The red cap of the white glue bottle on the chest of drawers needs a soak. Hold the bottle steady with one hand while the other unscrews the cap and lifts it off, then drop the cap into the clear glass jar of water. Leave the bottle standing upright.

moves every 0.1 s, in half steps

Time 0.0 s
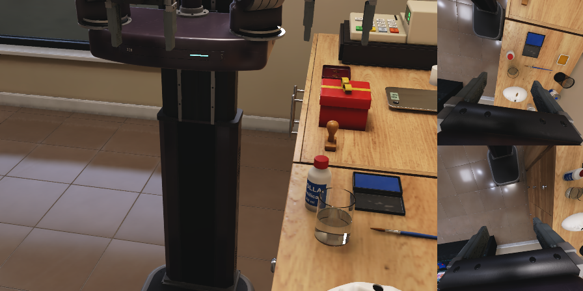C528 R465576492500600500598500479094e442484548 L555572492499600500598501480094e528479545

R499498502 L499498502
R502502501498494499500 L499500502500502500500
R504506500495486497500 L498504504500506500497
R514514498488472496500 L496510503500512500500
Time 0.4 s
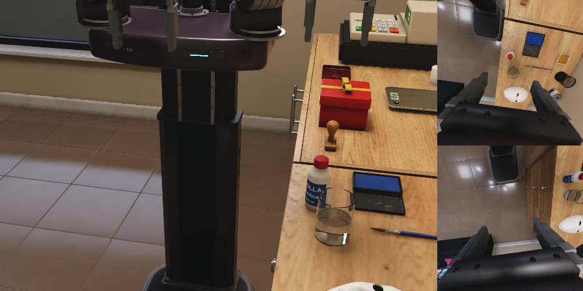C528 R466577492501600498599499486094e442484548 L555573492499600501597501477091e528479544

R524522497482456495497 L496518503500520500496
R532532494476440494500 L498524504500528500500
R539536490470428494500 L499528502498532499497
R543540490468424497500 L499530502498534499500
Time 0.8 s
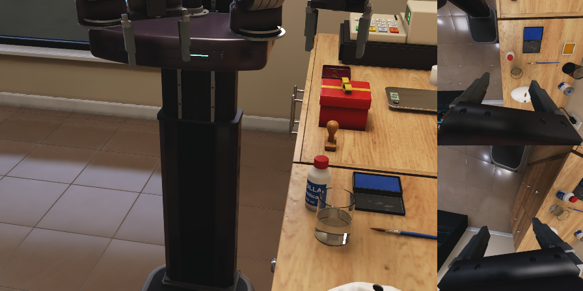C528 R473585490509598482595497532091e443485550 L555578492499600500590501457084e530480542

R545540491464422500497 L498532504500536500497
R547542492462422503500 L498534504500538500500
R544540493460424504500 L497532501500538500496
R546540494458424508500 L497532501500538500500
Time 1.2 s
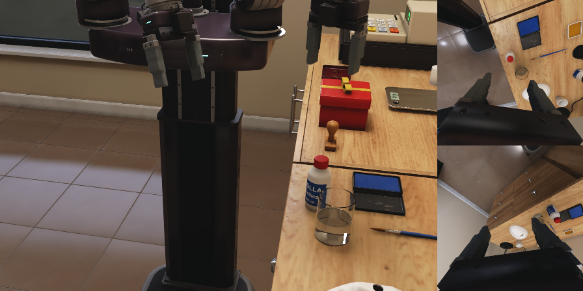C528 R483594488522591464562516577088e447488548 L555586492499600501575501434077e532481538

R546542494456426511497e531524475 L499534502498538499497
R547542495453428512500e537528467 L498534504498538499500
R548542498452430514500 L498534504500538500496
R548542498452430516500 L497534501500538500500
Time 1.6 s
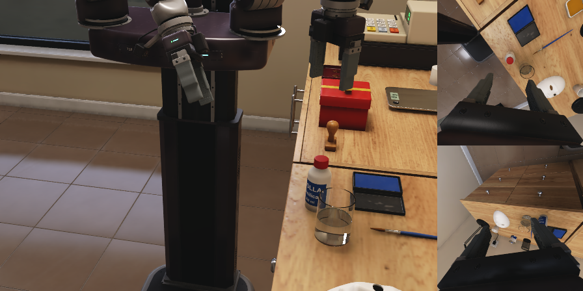C528 R494603486535580451514548587085e454493542 L555594492499600501553501415070e534483533

R546542499451432518497 L497534501498538499497
R546540499449432517500 L498532504498538499500
R545540500449432517500 L498534504500538500497
R543540504450434515500 L496532503500536500500
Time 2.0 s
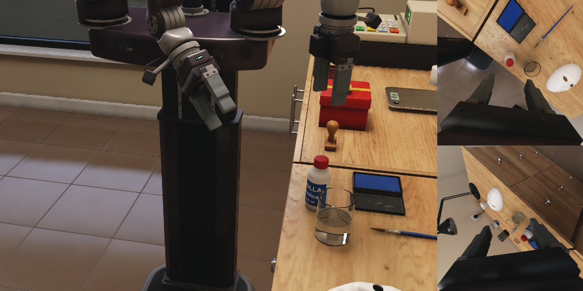C528 R503612485552566446468574559082e462505533 L555601492499600501527501404064e537485527

R543540504447434516500 L497532501498536499496
R543540504445434515500 L498532504498538499500
R542540506444434512500 L498532504500538500500
R543542508443434511500 L498534504500538500500
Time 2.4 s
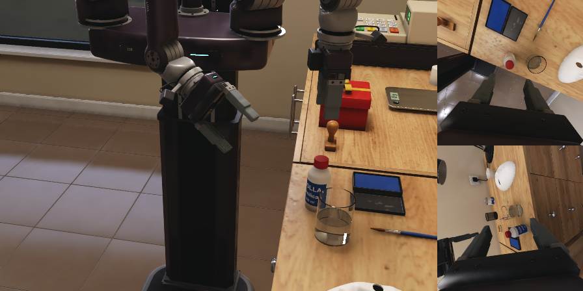C528 R513620486570552452443582505082e466520525 L555609492499600500500500400060e540489522

R542542510442436509500 L497534501498538499500
R543542513441438506500 L498536504498540499500
R541544512440440503500 L498536504500540500497
R543546513438440502500 L498538504500542500500
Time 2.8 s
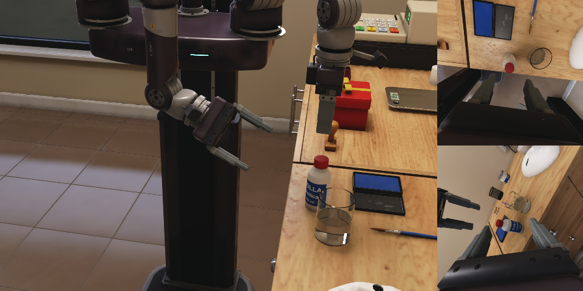C528 R523630488587538468450568446082e467537517 L555617492499600500470500405057e543494516

R544550516436442499500 L499538502498544499500
R544552516435446496500 L498540504498546499500
R543554517436448494500 L498542504499546497500
R541552516440454494500 L498542504501546498500
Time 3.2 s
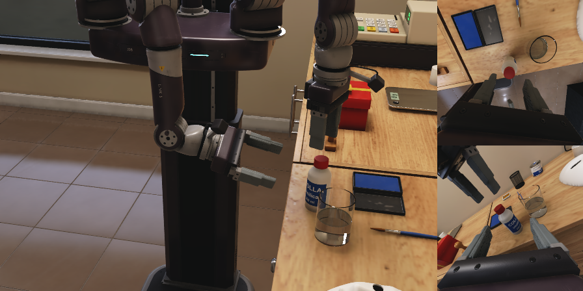C528 R533641491596525489481533408082e468557513 L555626492500600500440500420057e546500509

R537548515449464494500 L496536503500542500500
R528540512462476494500 L498528504500534500500
R521530508475486496500 L498520504498524499500
R511516505487494498500 L498510504498514499500
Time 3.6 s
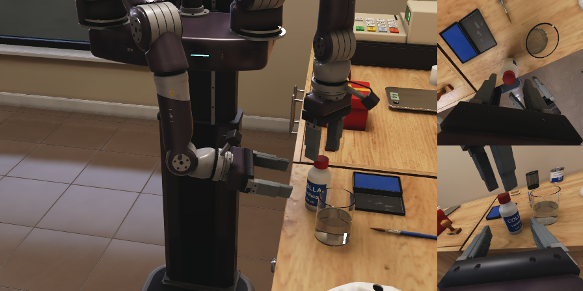C528 R539649493598521499497510401082e469571513 L555632493500600500423500436057e549506504

hold
hold
hold
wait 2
R499496502 L497498505
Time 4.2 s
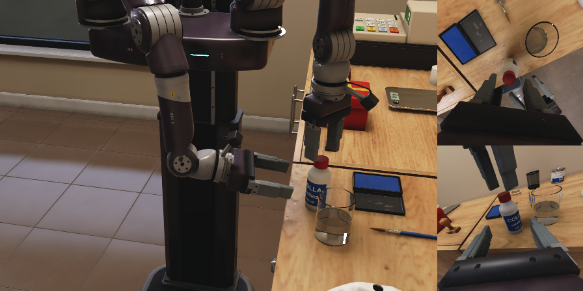C528 R539649493598521499497510401082e469572514 L555632493500600500423500437057e549506504

hold
hold
hold
R506500501 L497500501
R518502500498500499488 L497502501
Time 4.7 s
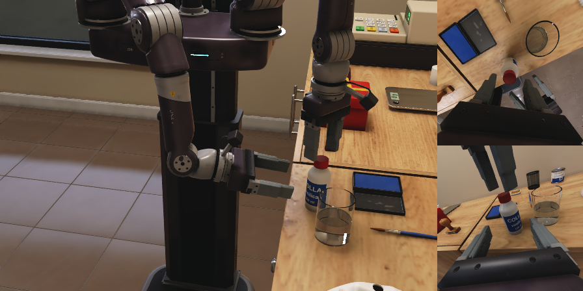C528 R539649493598521499497510401082e470572514 L554632493500600500423500436057e549506504

R536506500494498499500 L498508504
R551510501490498502500 L500514504500500500497
R558510500488498501500 L500516504
R557510502488498501500 L499514502500500500492
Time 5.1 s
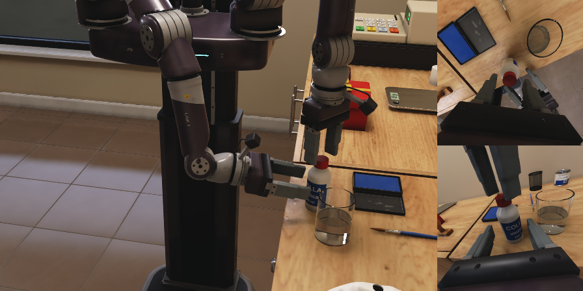C528 R549651492598521500499504400070e474577517 L555635493500600500423500437054e550509502

R550508503491498500500 L498514504
R540502500496500500497 L496512503
R530500502498502499497 L497506501
R523500503 L499504502
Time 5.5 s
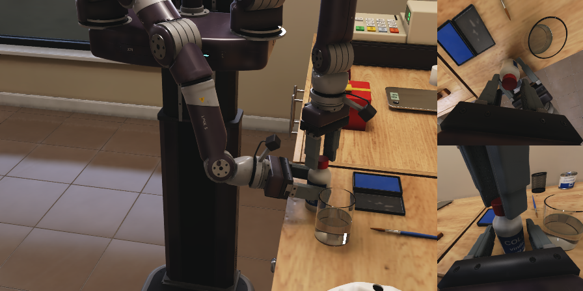C528 R559653492598521500500500400067e478582520 L554638493500600500423500437046e550511501

R514500503 L498502504
R508498502 L498502504500500500497
L498500504500500500497
hold
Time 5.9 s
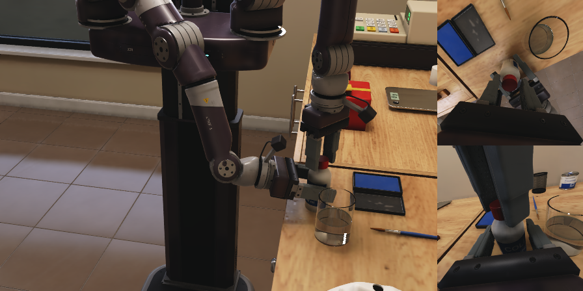C528 R561653492598521499499500400067e479583521 L555639493500600500423500437043e551512501

hold
R499498502500500500460
R499498502500500500460
R498498504500500500460
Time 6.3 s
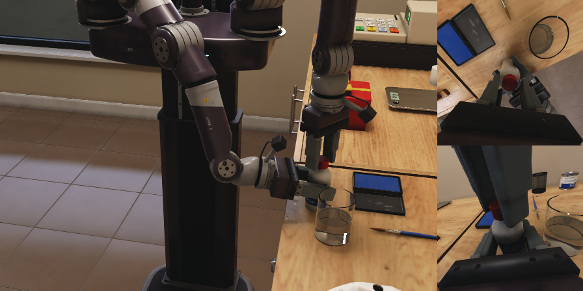C528 R561653492598521499499500400052e479583521 L555639493500600500423500437043e551512501

R498498504500500500490
R498498504500500500490
R499498502500500500490 L499498502498500499460
L499498502498500499460
L496498503500500500470
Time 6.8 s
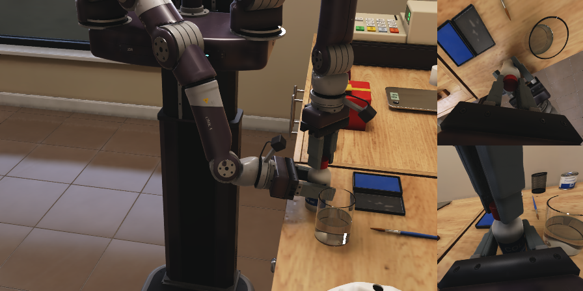C528 R561653492598521499499500400052e479583521 L555639493500600500423500437029e551512501

hold
hold
hold
L498498504500492500500
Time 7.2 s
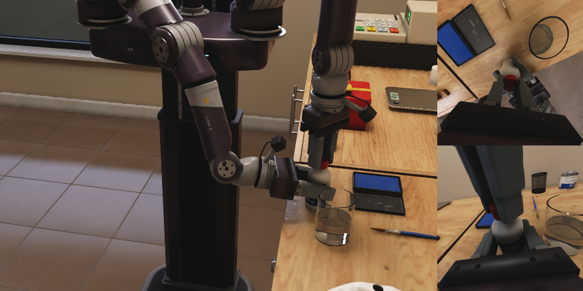C528 R561653492598520499499500400052e479583521 L555639493500600500423500437029e550512501

L498498504500484500500
L496498503500476500500
R499498502 L496498503500472500500
L496498503498472499500
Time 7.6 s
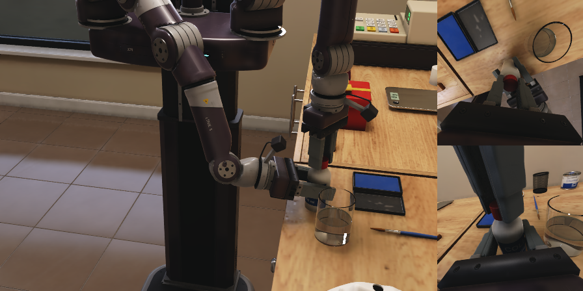C528 R561653492598521501501500400052e479583520 L555639493500600500431500427029e551512500

L499498502500472500500
L499498502500472500500
L499498502500472500500
L497498501500472500500
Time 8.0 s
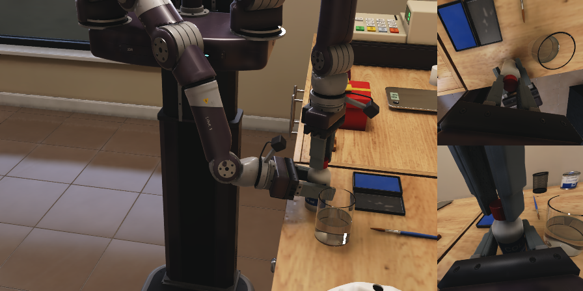C528 R561653492598521500500500400052e479583521 L555639493500600500446500416029e551512500

L497498501500472500500
L498498504500470500500
L499498502500462500500e503500499
Re506496496 L497498501500444500500
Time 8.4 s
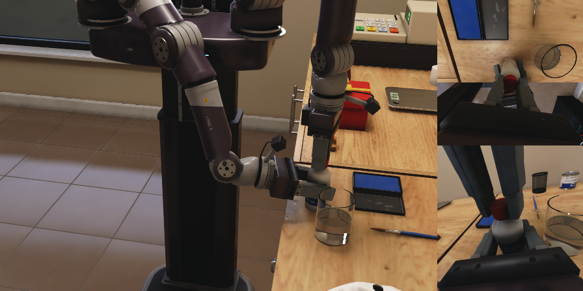C528 R561653492598521500499500400052e479583521 L555639493500600500466500406029e551512500

L496498503500424500500
L498498504499408502500e502500496
L498498504499398502500
L498496504499394502500
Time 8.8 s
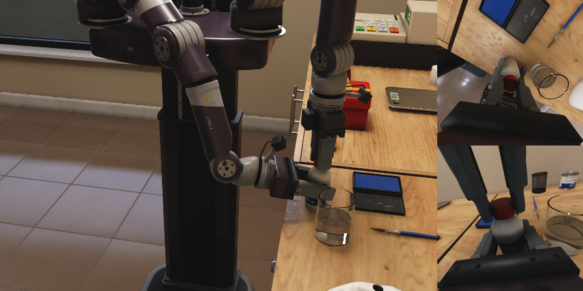C528 R561653492598521499499500400052e480582520 L555639493500600500529500404029e550512501

L496496503499390502500
L496496503499390502500
L496496503501390503500
L496496503501390503500
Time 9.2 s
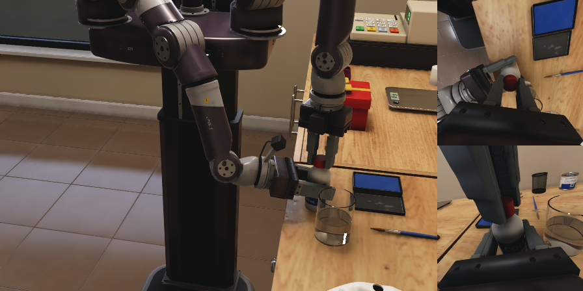C528 R561653492598521499499500400052e480582520 L555639493500600500590500455029e550512501

L496496503499392502500e502500501
L495496504499390502500e503500504
L495496504499390502500e504500502
L495494504499392502500
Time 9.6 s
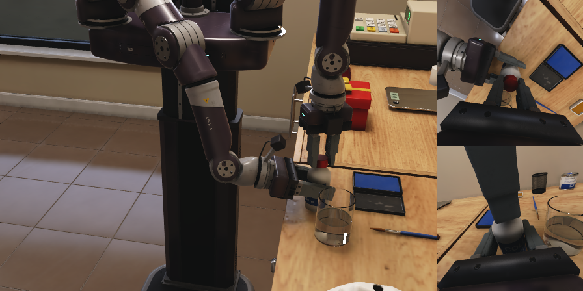C528 R561653492598520499499499400052e480582520 L555638493501600500594499533029e550512501

L495494504499390502500
L495494504499392502500
L495496504499392502500
L495496504499392502500
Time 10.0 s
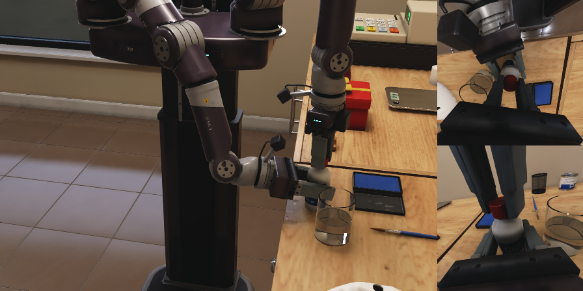C528 R561653492598520499499500400052e479582520 L555638493501600500541499591029e550511501

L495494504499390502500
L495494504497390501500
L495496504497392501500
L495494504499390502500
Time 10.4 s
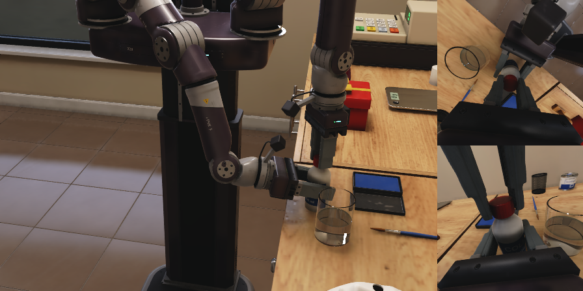C528 R561653492598520499499500400052e479583520 L555638493501600500463500593029e550511501

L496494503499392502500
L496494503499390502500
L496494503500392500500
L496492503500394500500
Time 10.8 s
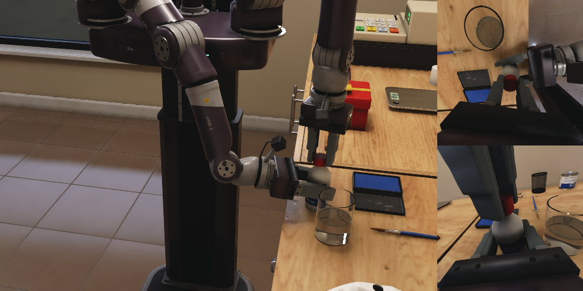C528 R561653492598521499499500400052e480582520 L555637493500600500407500538029e550511501

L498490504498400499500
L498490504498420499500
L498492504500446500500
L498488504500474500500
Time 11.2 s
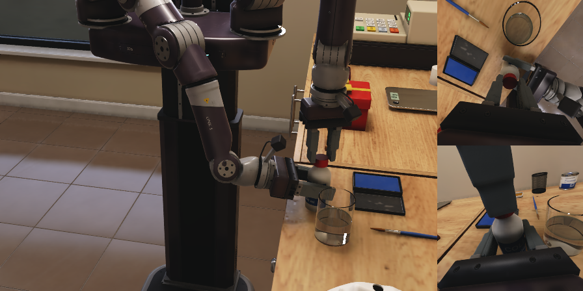C528 R561653492598521499499500400052e480582520 L555636493500600500402500479032e550509501

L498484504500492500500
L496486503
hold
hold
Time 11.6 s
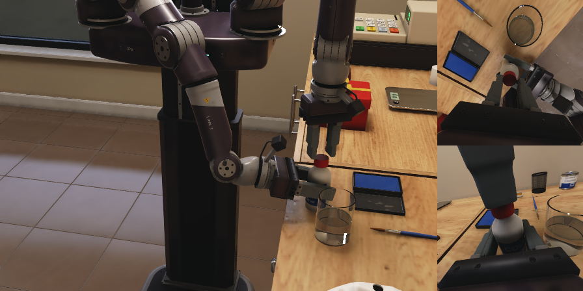C528 R561653492598521499499500400052e480582520 L554633493500600500403500475032e550507501

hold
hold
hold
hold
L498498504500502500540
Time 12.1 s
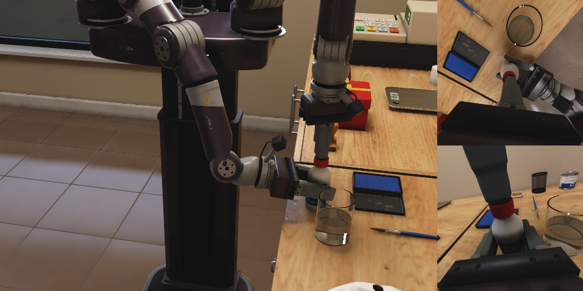C528 R561653492598521499499500400052e480582520 L554633493500600500403500476000e550507501

L498498504500514500540
L498500504500532500540
L499500502500562500515
L498498504500586500500
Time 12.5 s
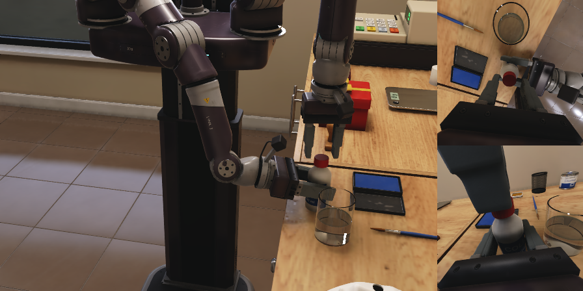C528 R561653492598521499499500400052e480582520 L555633493500600500400500509046e550507501

L498498504500600500500
L496498503498606499500
L496500503500608500500
L498500504500610500500
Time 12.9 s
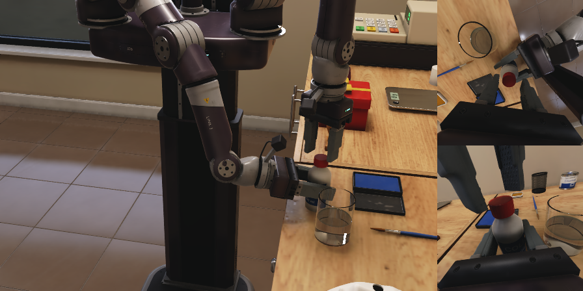C528 R561653492598521499499500400052e480582520 L554633493500600500436500577046e550507501

L499506502500610500500
L499508502500608500500
L498510504500606500500
L498512504500608500500
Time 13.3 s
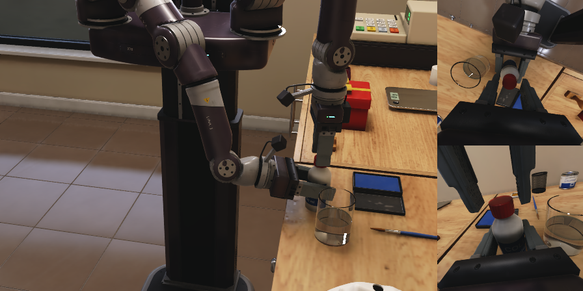C528 R561653492598521499499500400052e480582520 L554636493500600500511500599046e550509501

L498512504500608500500
L498510504498606499500
L498508504498600499500
L498504504500592500500
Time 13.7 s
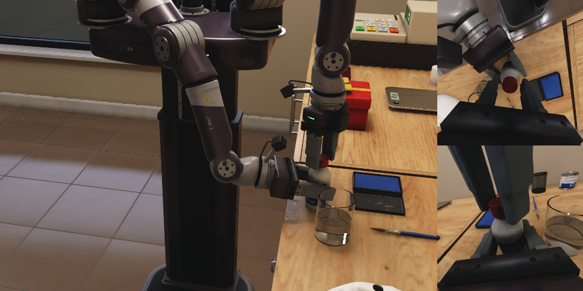C528 R561653492598521499499500400052e480582520 L554638493500600500577500564046e550511502

L499500502501568498500
L499500502501540498460
L498500504500518500460
L498498504500506500460
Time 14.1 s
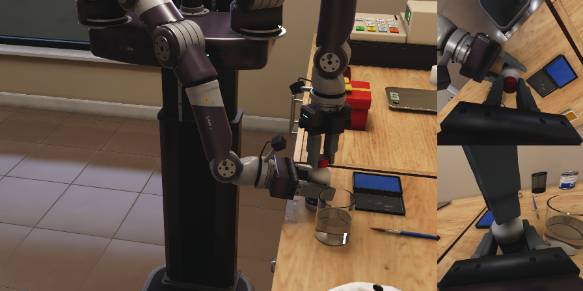C528 R561653492598521499499500400052e480582520 L555638493500600500591500540029e550512501

L496498503500500500490
L496498503500498500490
L496498503500498500490
L499498502499500502500
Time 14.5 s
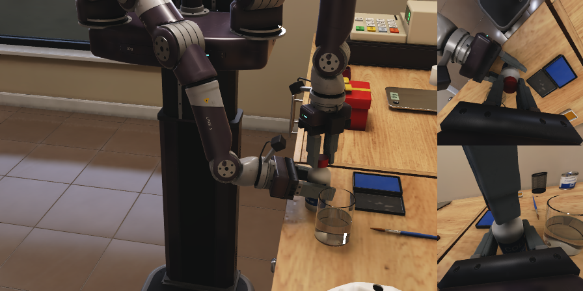C528 R561653492598521499499500400052e480582520 L555638493500600501591499541029e550512501

hold
hold
L496498503
hold
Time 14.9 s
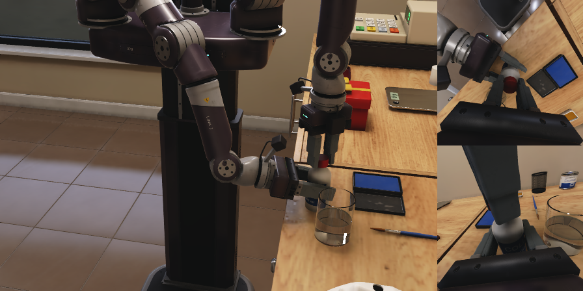C528 R561653492598521499499500400052e480582520 L555638493500600500591500541029e550512501

hold
hold
L497498501500488500500
L497498501500474500500
L499498502499450502500
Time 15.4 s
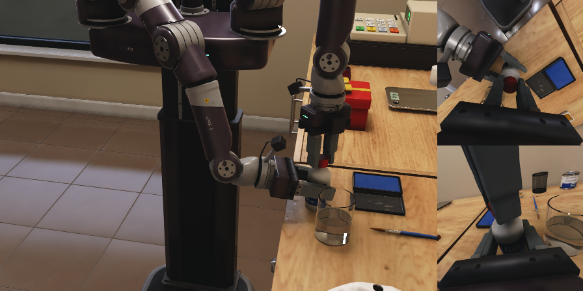C528 R561653492598521500500500400052e479583520 L555638493500600501588499547029e550512501

L498498504499426502500
L497496505500404500500
L495496506500394500500
L496498503499388502500
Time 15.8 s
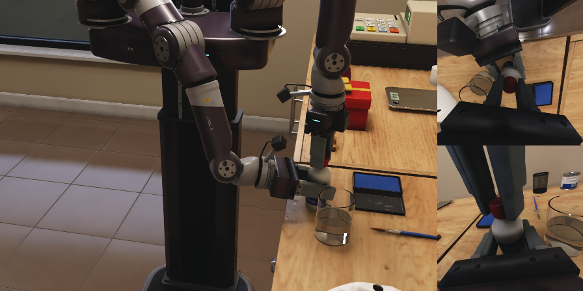C528 R561653492598521501501500400052e479583520 L554638494500600501544499590030e550512501

L500496500497386501500
L504496502498388499500
L503496504501386498500
L500496504500388500500
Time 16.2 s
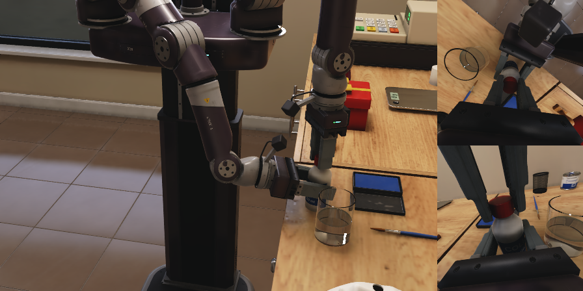C528 R561653493598521501501500400052e480582520 L555638493500600500465500594030e550512501

L495496504500386500500
L495494504500388500500
L495492504500390500500
L497490505500390500500
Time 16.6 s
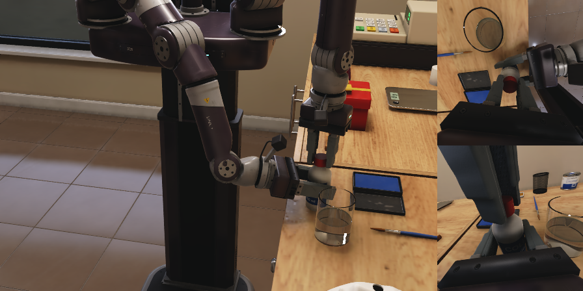C528 R561653492598521500500500400052e480582520 L555638493500600500408500539030e550511501

L496488507500398500500
L497490505500420500500
L497492505500444500500
L497486505500472500500
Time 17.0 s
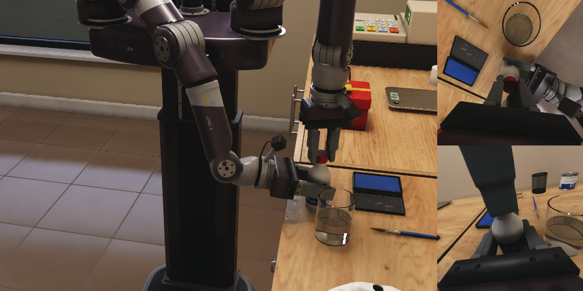C528 R561653492598521499499500400052e480582520 L555636493500600500402500479029e550509502

L497478505
L497484505
hold
hold
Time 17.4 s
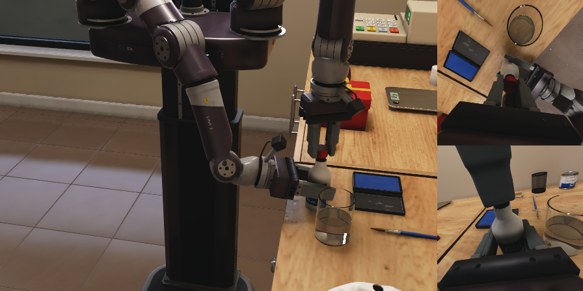C528 R561653492598521499499500400052e480582520 L555633493500600500403500475029e550507502

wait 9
L499498502
hold
hold
hold
hold
hold
hold
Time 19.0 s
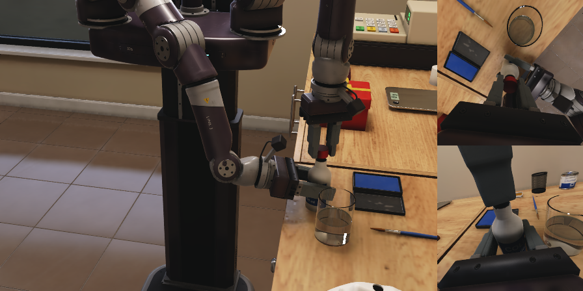C528 R561653492598521499499500400052e480582520 L555633493500600500403500476029e550506502

L497488501
L496474498
L500456487500502500500
L502446470500506500500e478466529
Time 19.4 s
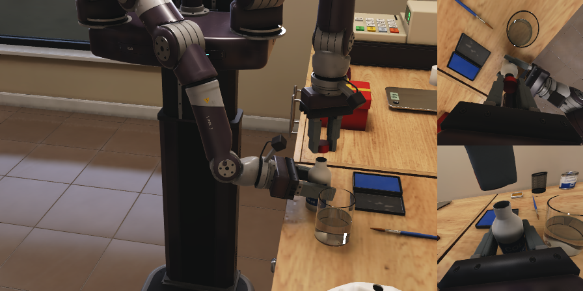C528 R561653492598521499499500400052e479583520 L555628492501600499403501476029e549502502

L508460437501508503500
L506480409501510507500
Re504498497 L508510401500510509500e498540477
R499498502500500500500e500502500 L499498502500500500500e502500501
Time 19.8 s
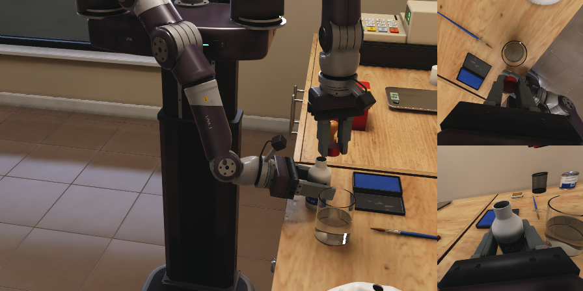C528 R561653492598521499499500400052e479583521 L557625476505600500402505482029e546501496

hold
hold
hold
R498496499 L497500501
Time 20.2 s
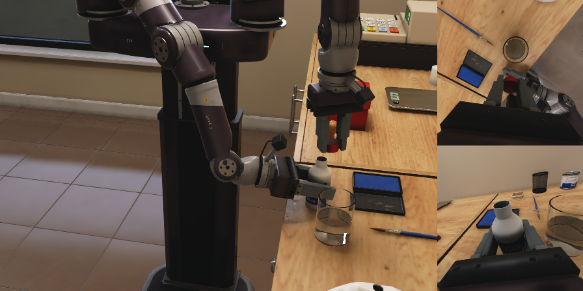C528 R561653493598521500500500400052e479583522 L556623481504600500402504481029e546499500

R497498496500500500523
L498502495
R498496504 L502506487499500497500
L503516472497502492500
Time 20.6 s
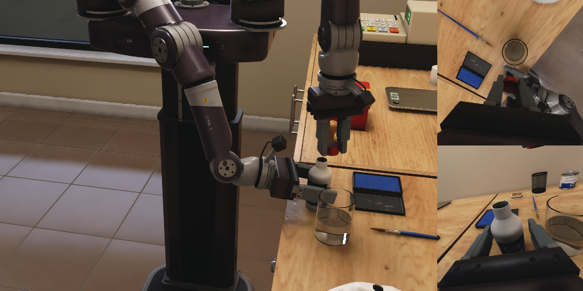C528 R561653492598521500499500400075e479583521 L557624479505600500402505481029e546500498

L506528454496506487500
R490498502 L508540450495506488500
R479496501 L506550458496502491500
R461488502 L503548472
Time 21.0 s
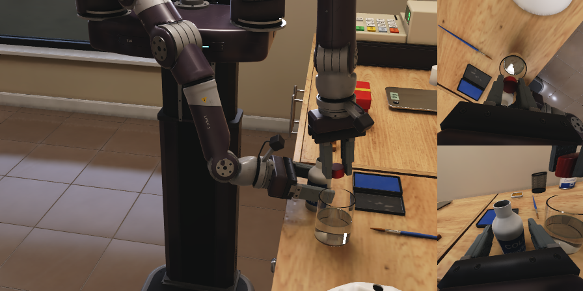C528 R559653492598521499499500400075e478582521 L558633469512599498402512483029e544509490

R438478502502500501500 L501538485
R425468502509502505500 L500524496
R426460505520504510500 L497512501
R435454505523506512500 L498504504
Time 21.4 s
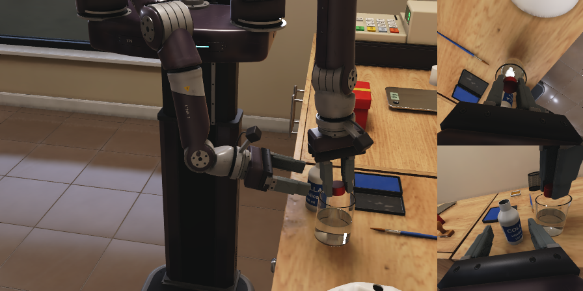C528 R546647492597525499497507400075e473569515 L558639467513599497402512483029e545515487

R445452503521504511500
R461462502517502506500
R474474502
R486484502504500502500
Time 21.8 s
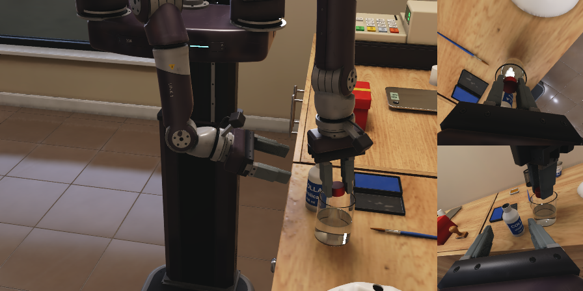C528 R537639492595530499493519402075e469556512 L558639467513599497402512483029e545515487

hold
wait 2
R498498504
hold
R497498505
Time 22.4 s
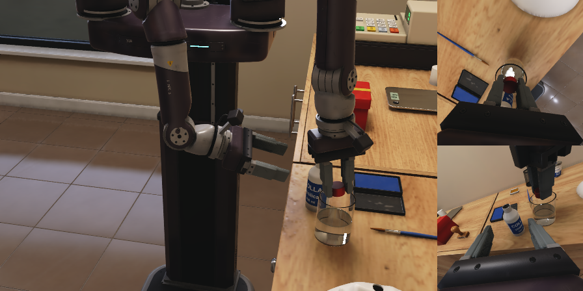C528 R536639492595530499493519402075e469555512 L559639467513599497402512483029e545515487

L497498505
hold
hold
L498498504500502500523
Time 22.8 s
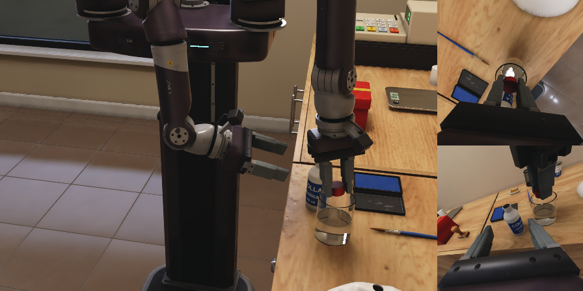C528 R536639493595530500493519402075e469555512 L558639467513599497402512483029e545515487

hold
hold
hold
hold
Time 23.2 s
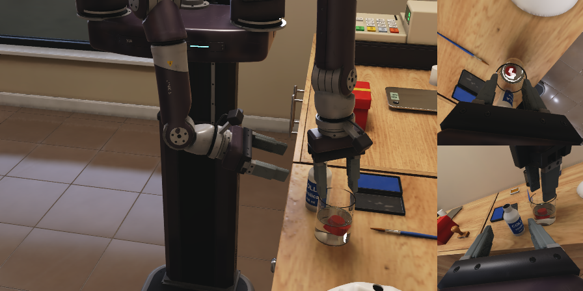C528 R536639493595530500493519402075e469555512 L558639467513599497402512484052e545515487

L497492505
L496480507
L494460512
L490438520
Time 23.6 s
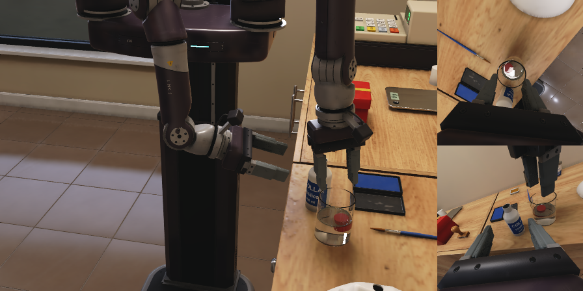C528 R536639493595530500493519402075e469555512 L558633468513599497402512484052e544511489

L490428524
L489432526
L491448522
L492466516
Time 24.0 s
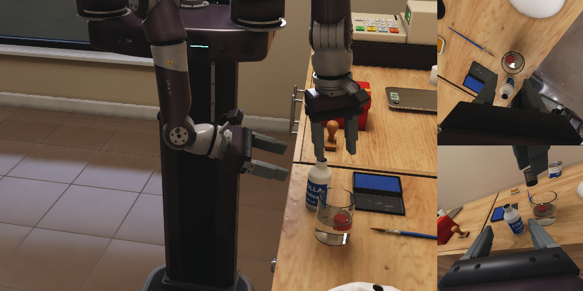C528 R536639493595530500493519402075e469555512 L556621472513599496402512484052e541499497

L495482509
hold
hold
hold
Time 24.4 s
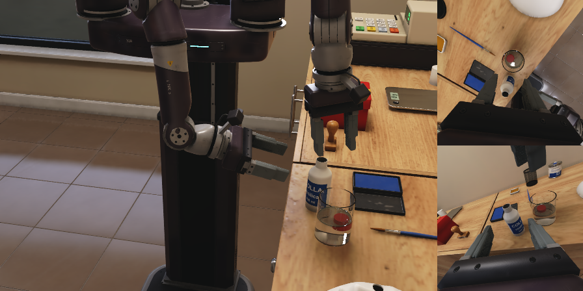C528 R536639493595531500493519402075e469555512 L556619473513599497402512484052e541497499

hold
hold
hold
hold
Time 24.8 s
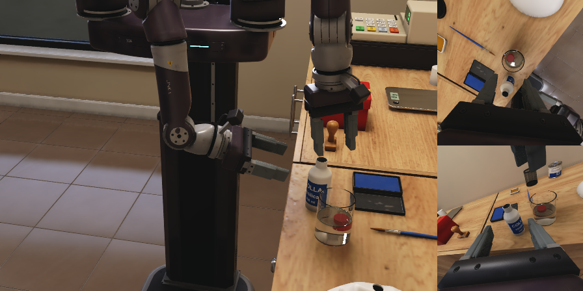C528 R536639493595530500493519402075e469555512 L556619473513599497402512484052e541497499

hold
L498498504
hold
hold
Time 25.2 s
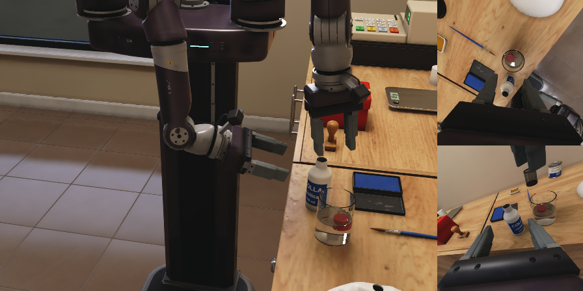C528 R536639493595530500493519402075e469555512 L556619473513599497402512484052e541497499

hold
hold
hold
hold
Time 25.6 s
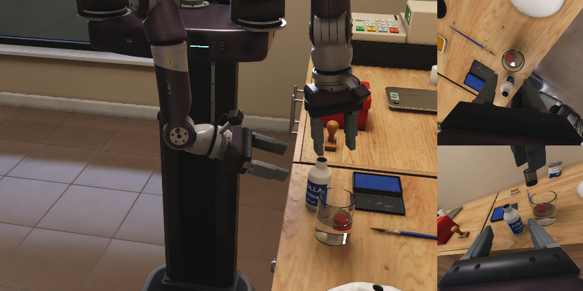C528 R536639493595530500493519402075e469555512 L556619473513599497402512484052e541497499

hold
hold
hold
hold
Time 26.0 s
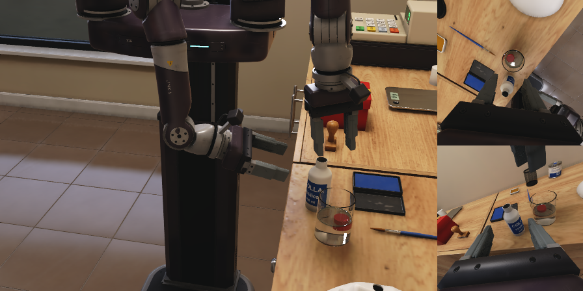C528 R536639493595530500493519402075e469555512 L556619473513599497402512484052e541497499

hold
hold
hold
hold
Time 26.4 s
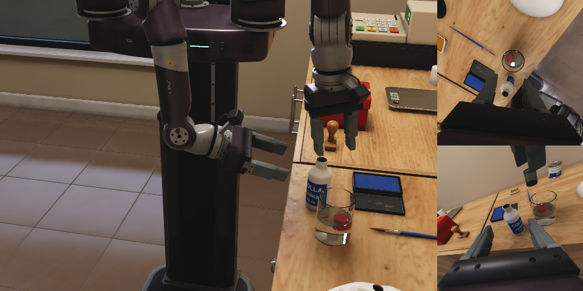C528 R536639493595530500493519402075e469555512 L556619473513599497402512484052e541497499

done
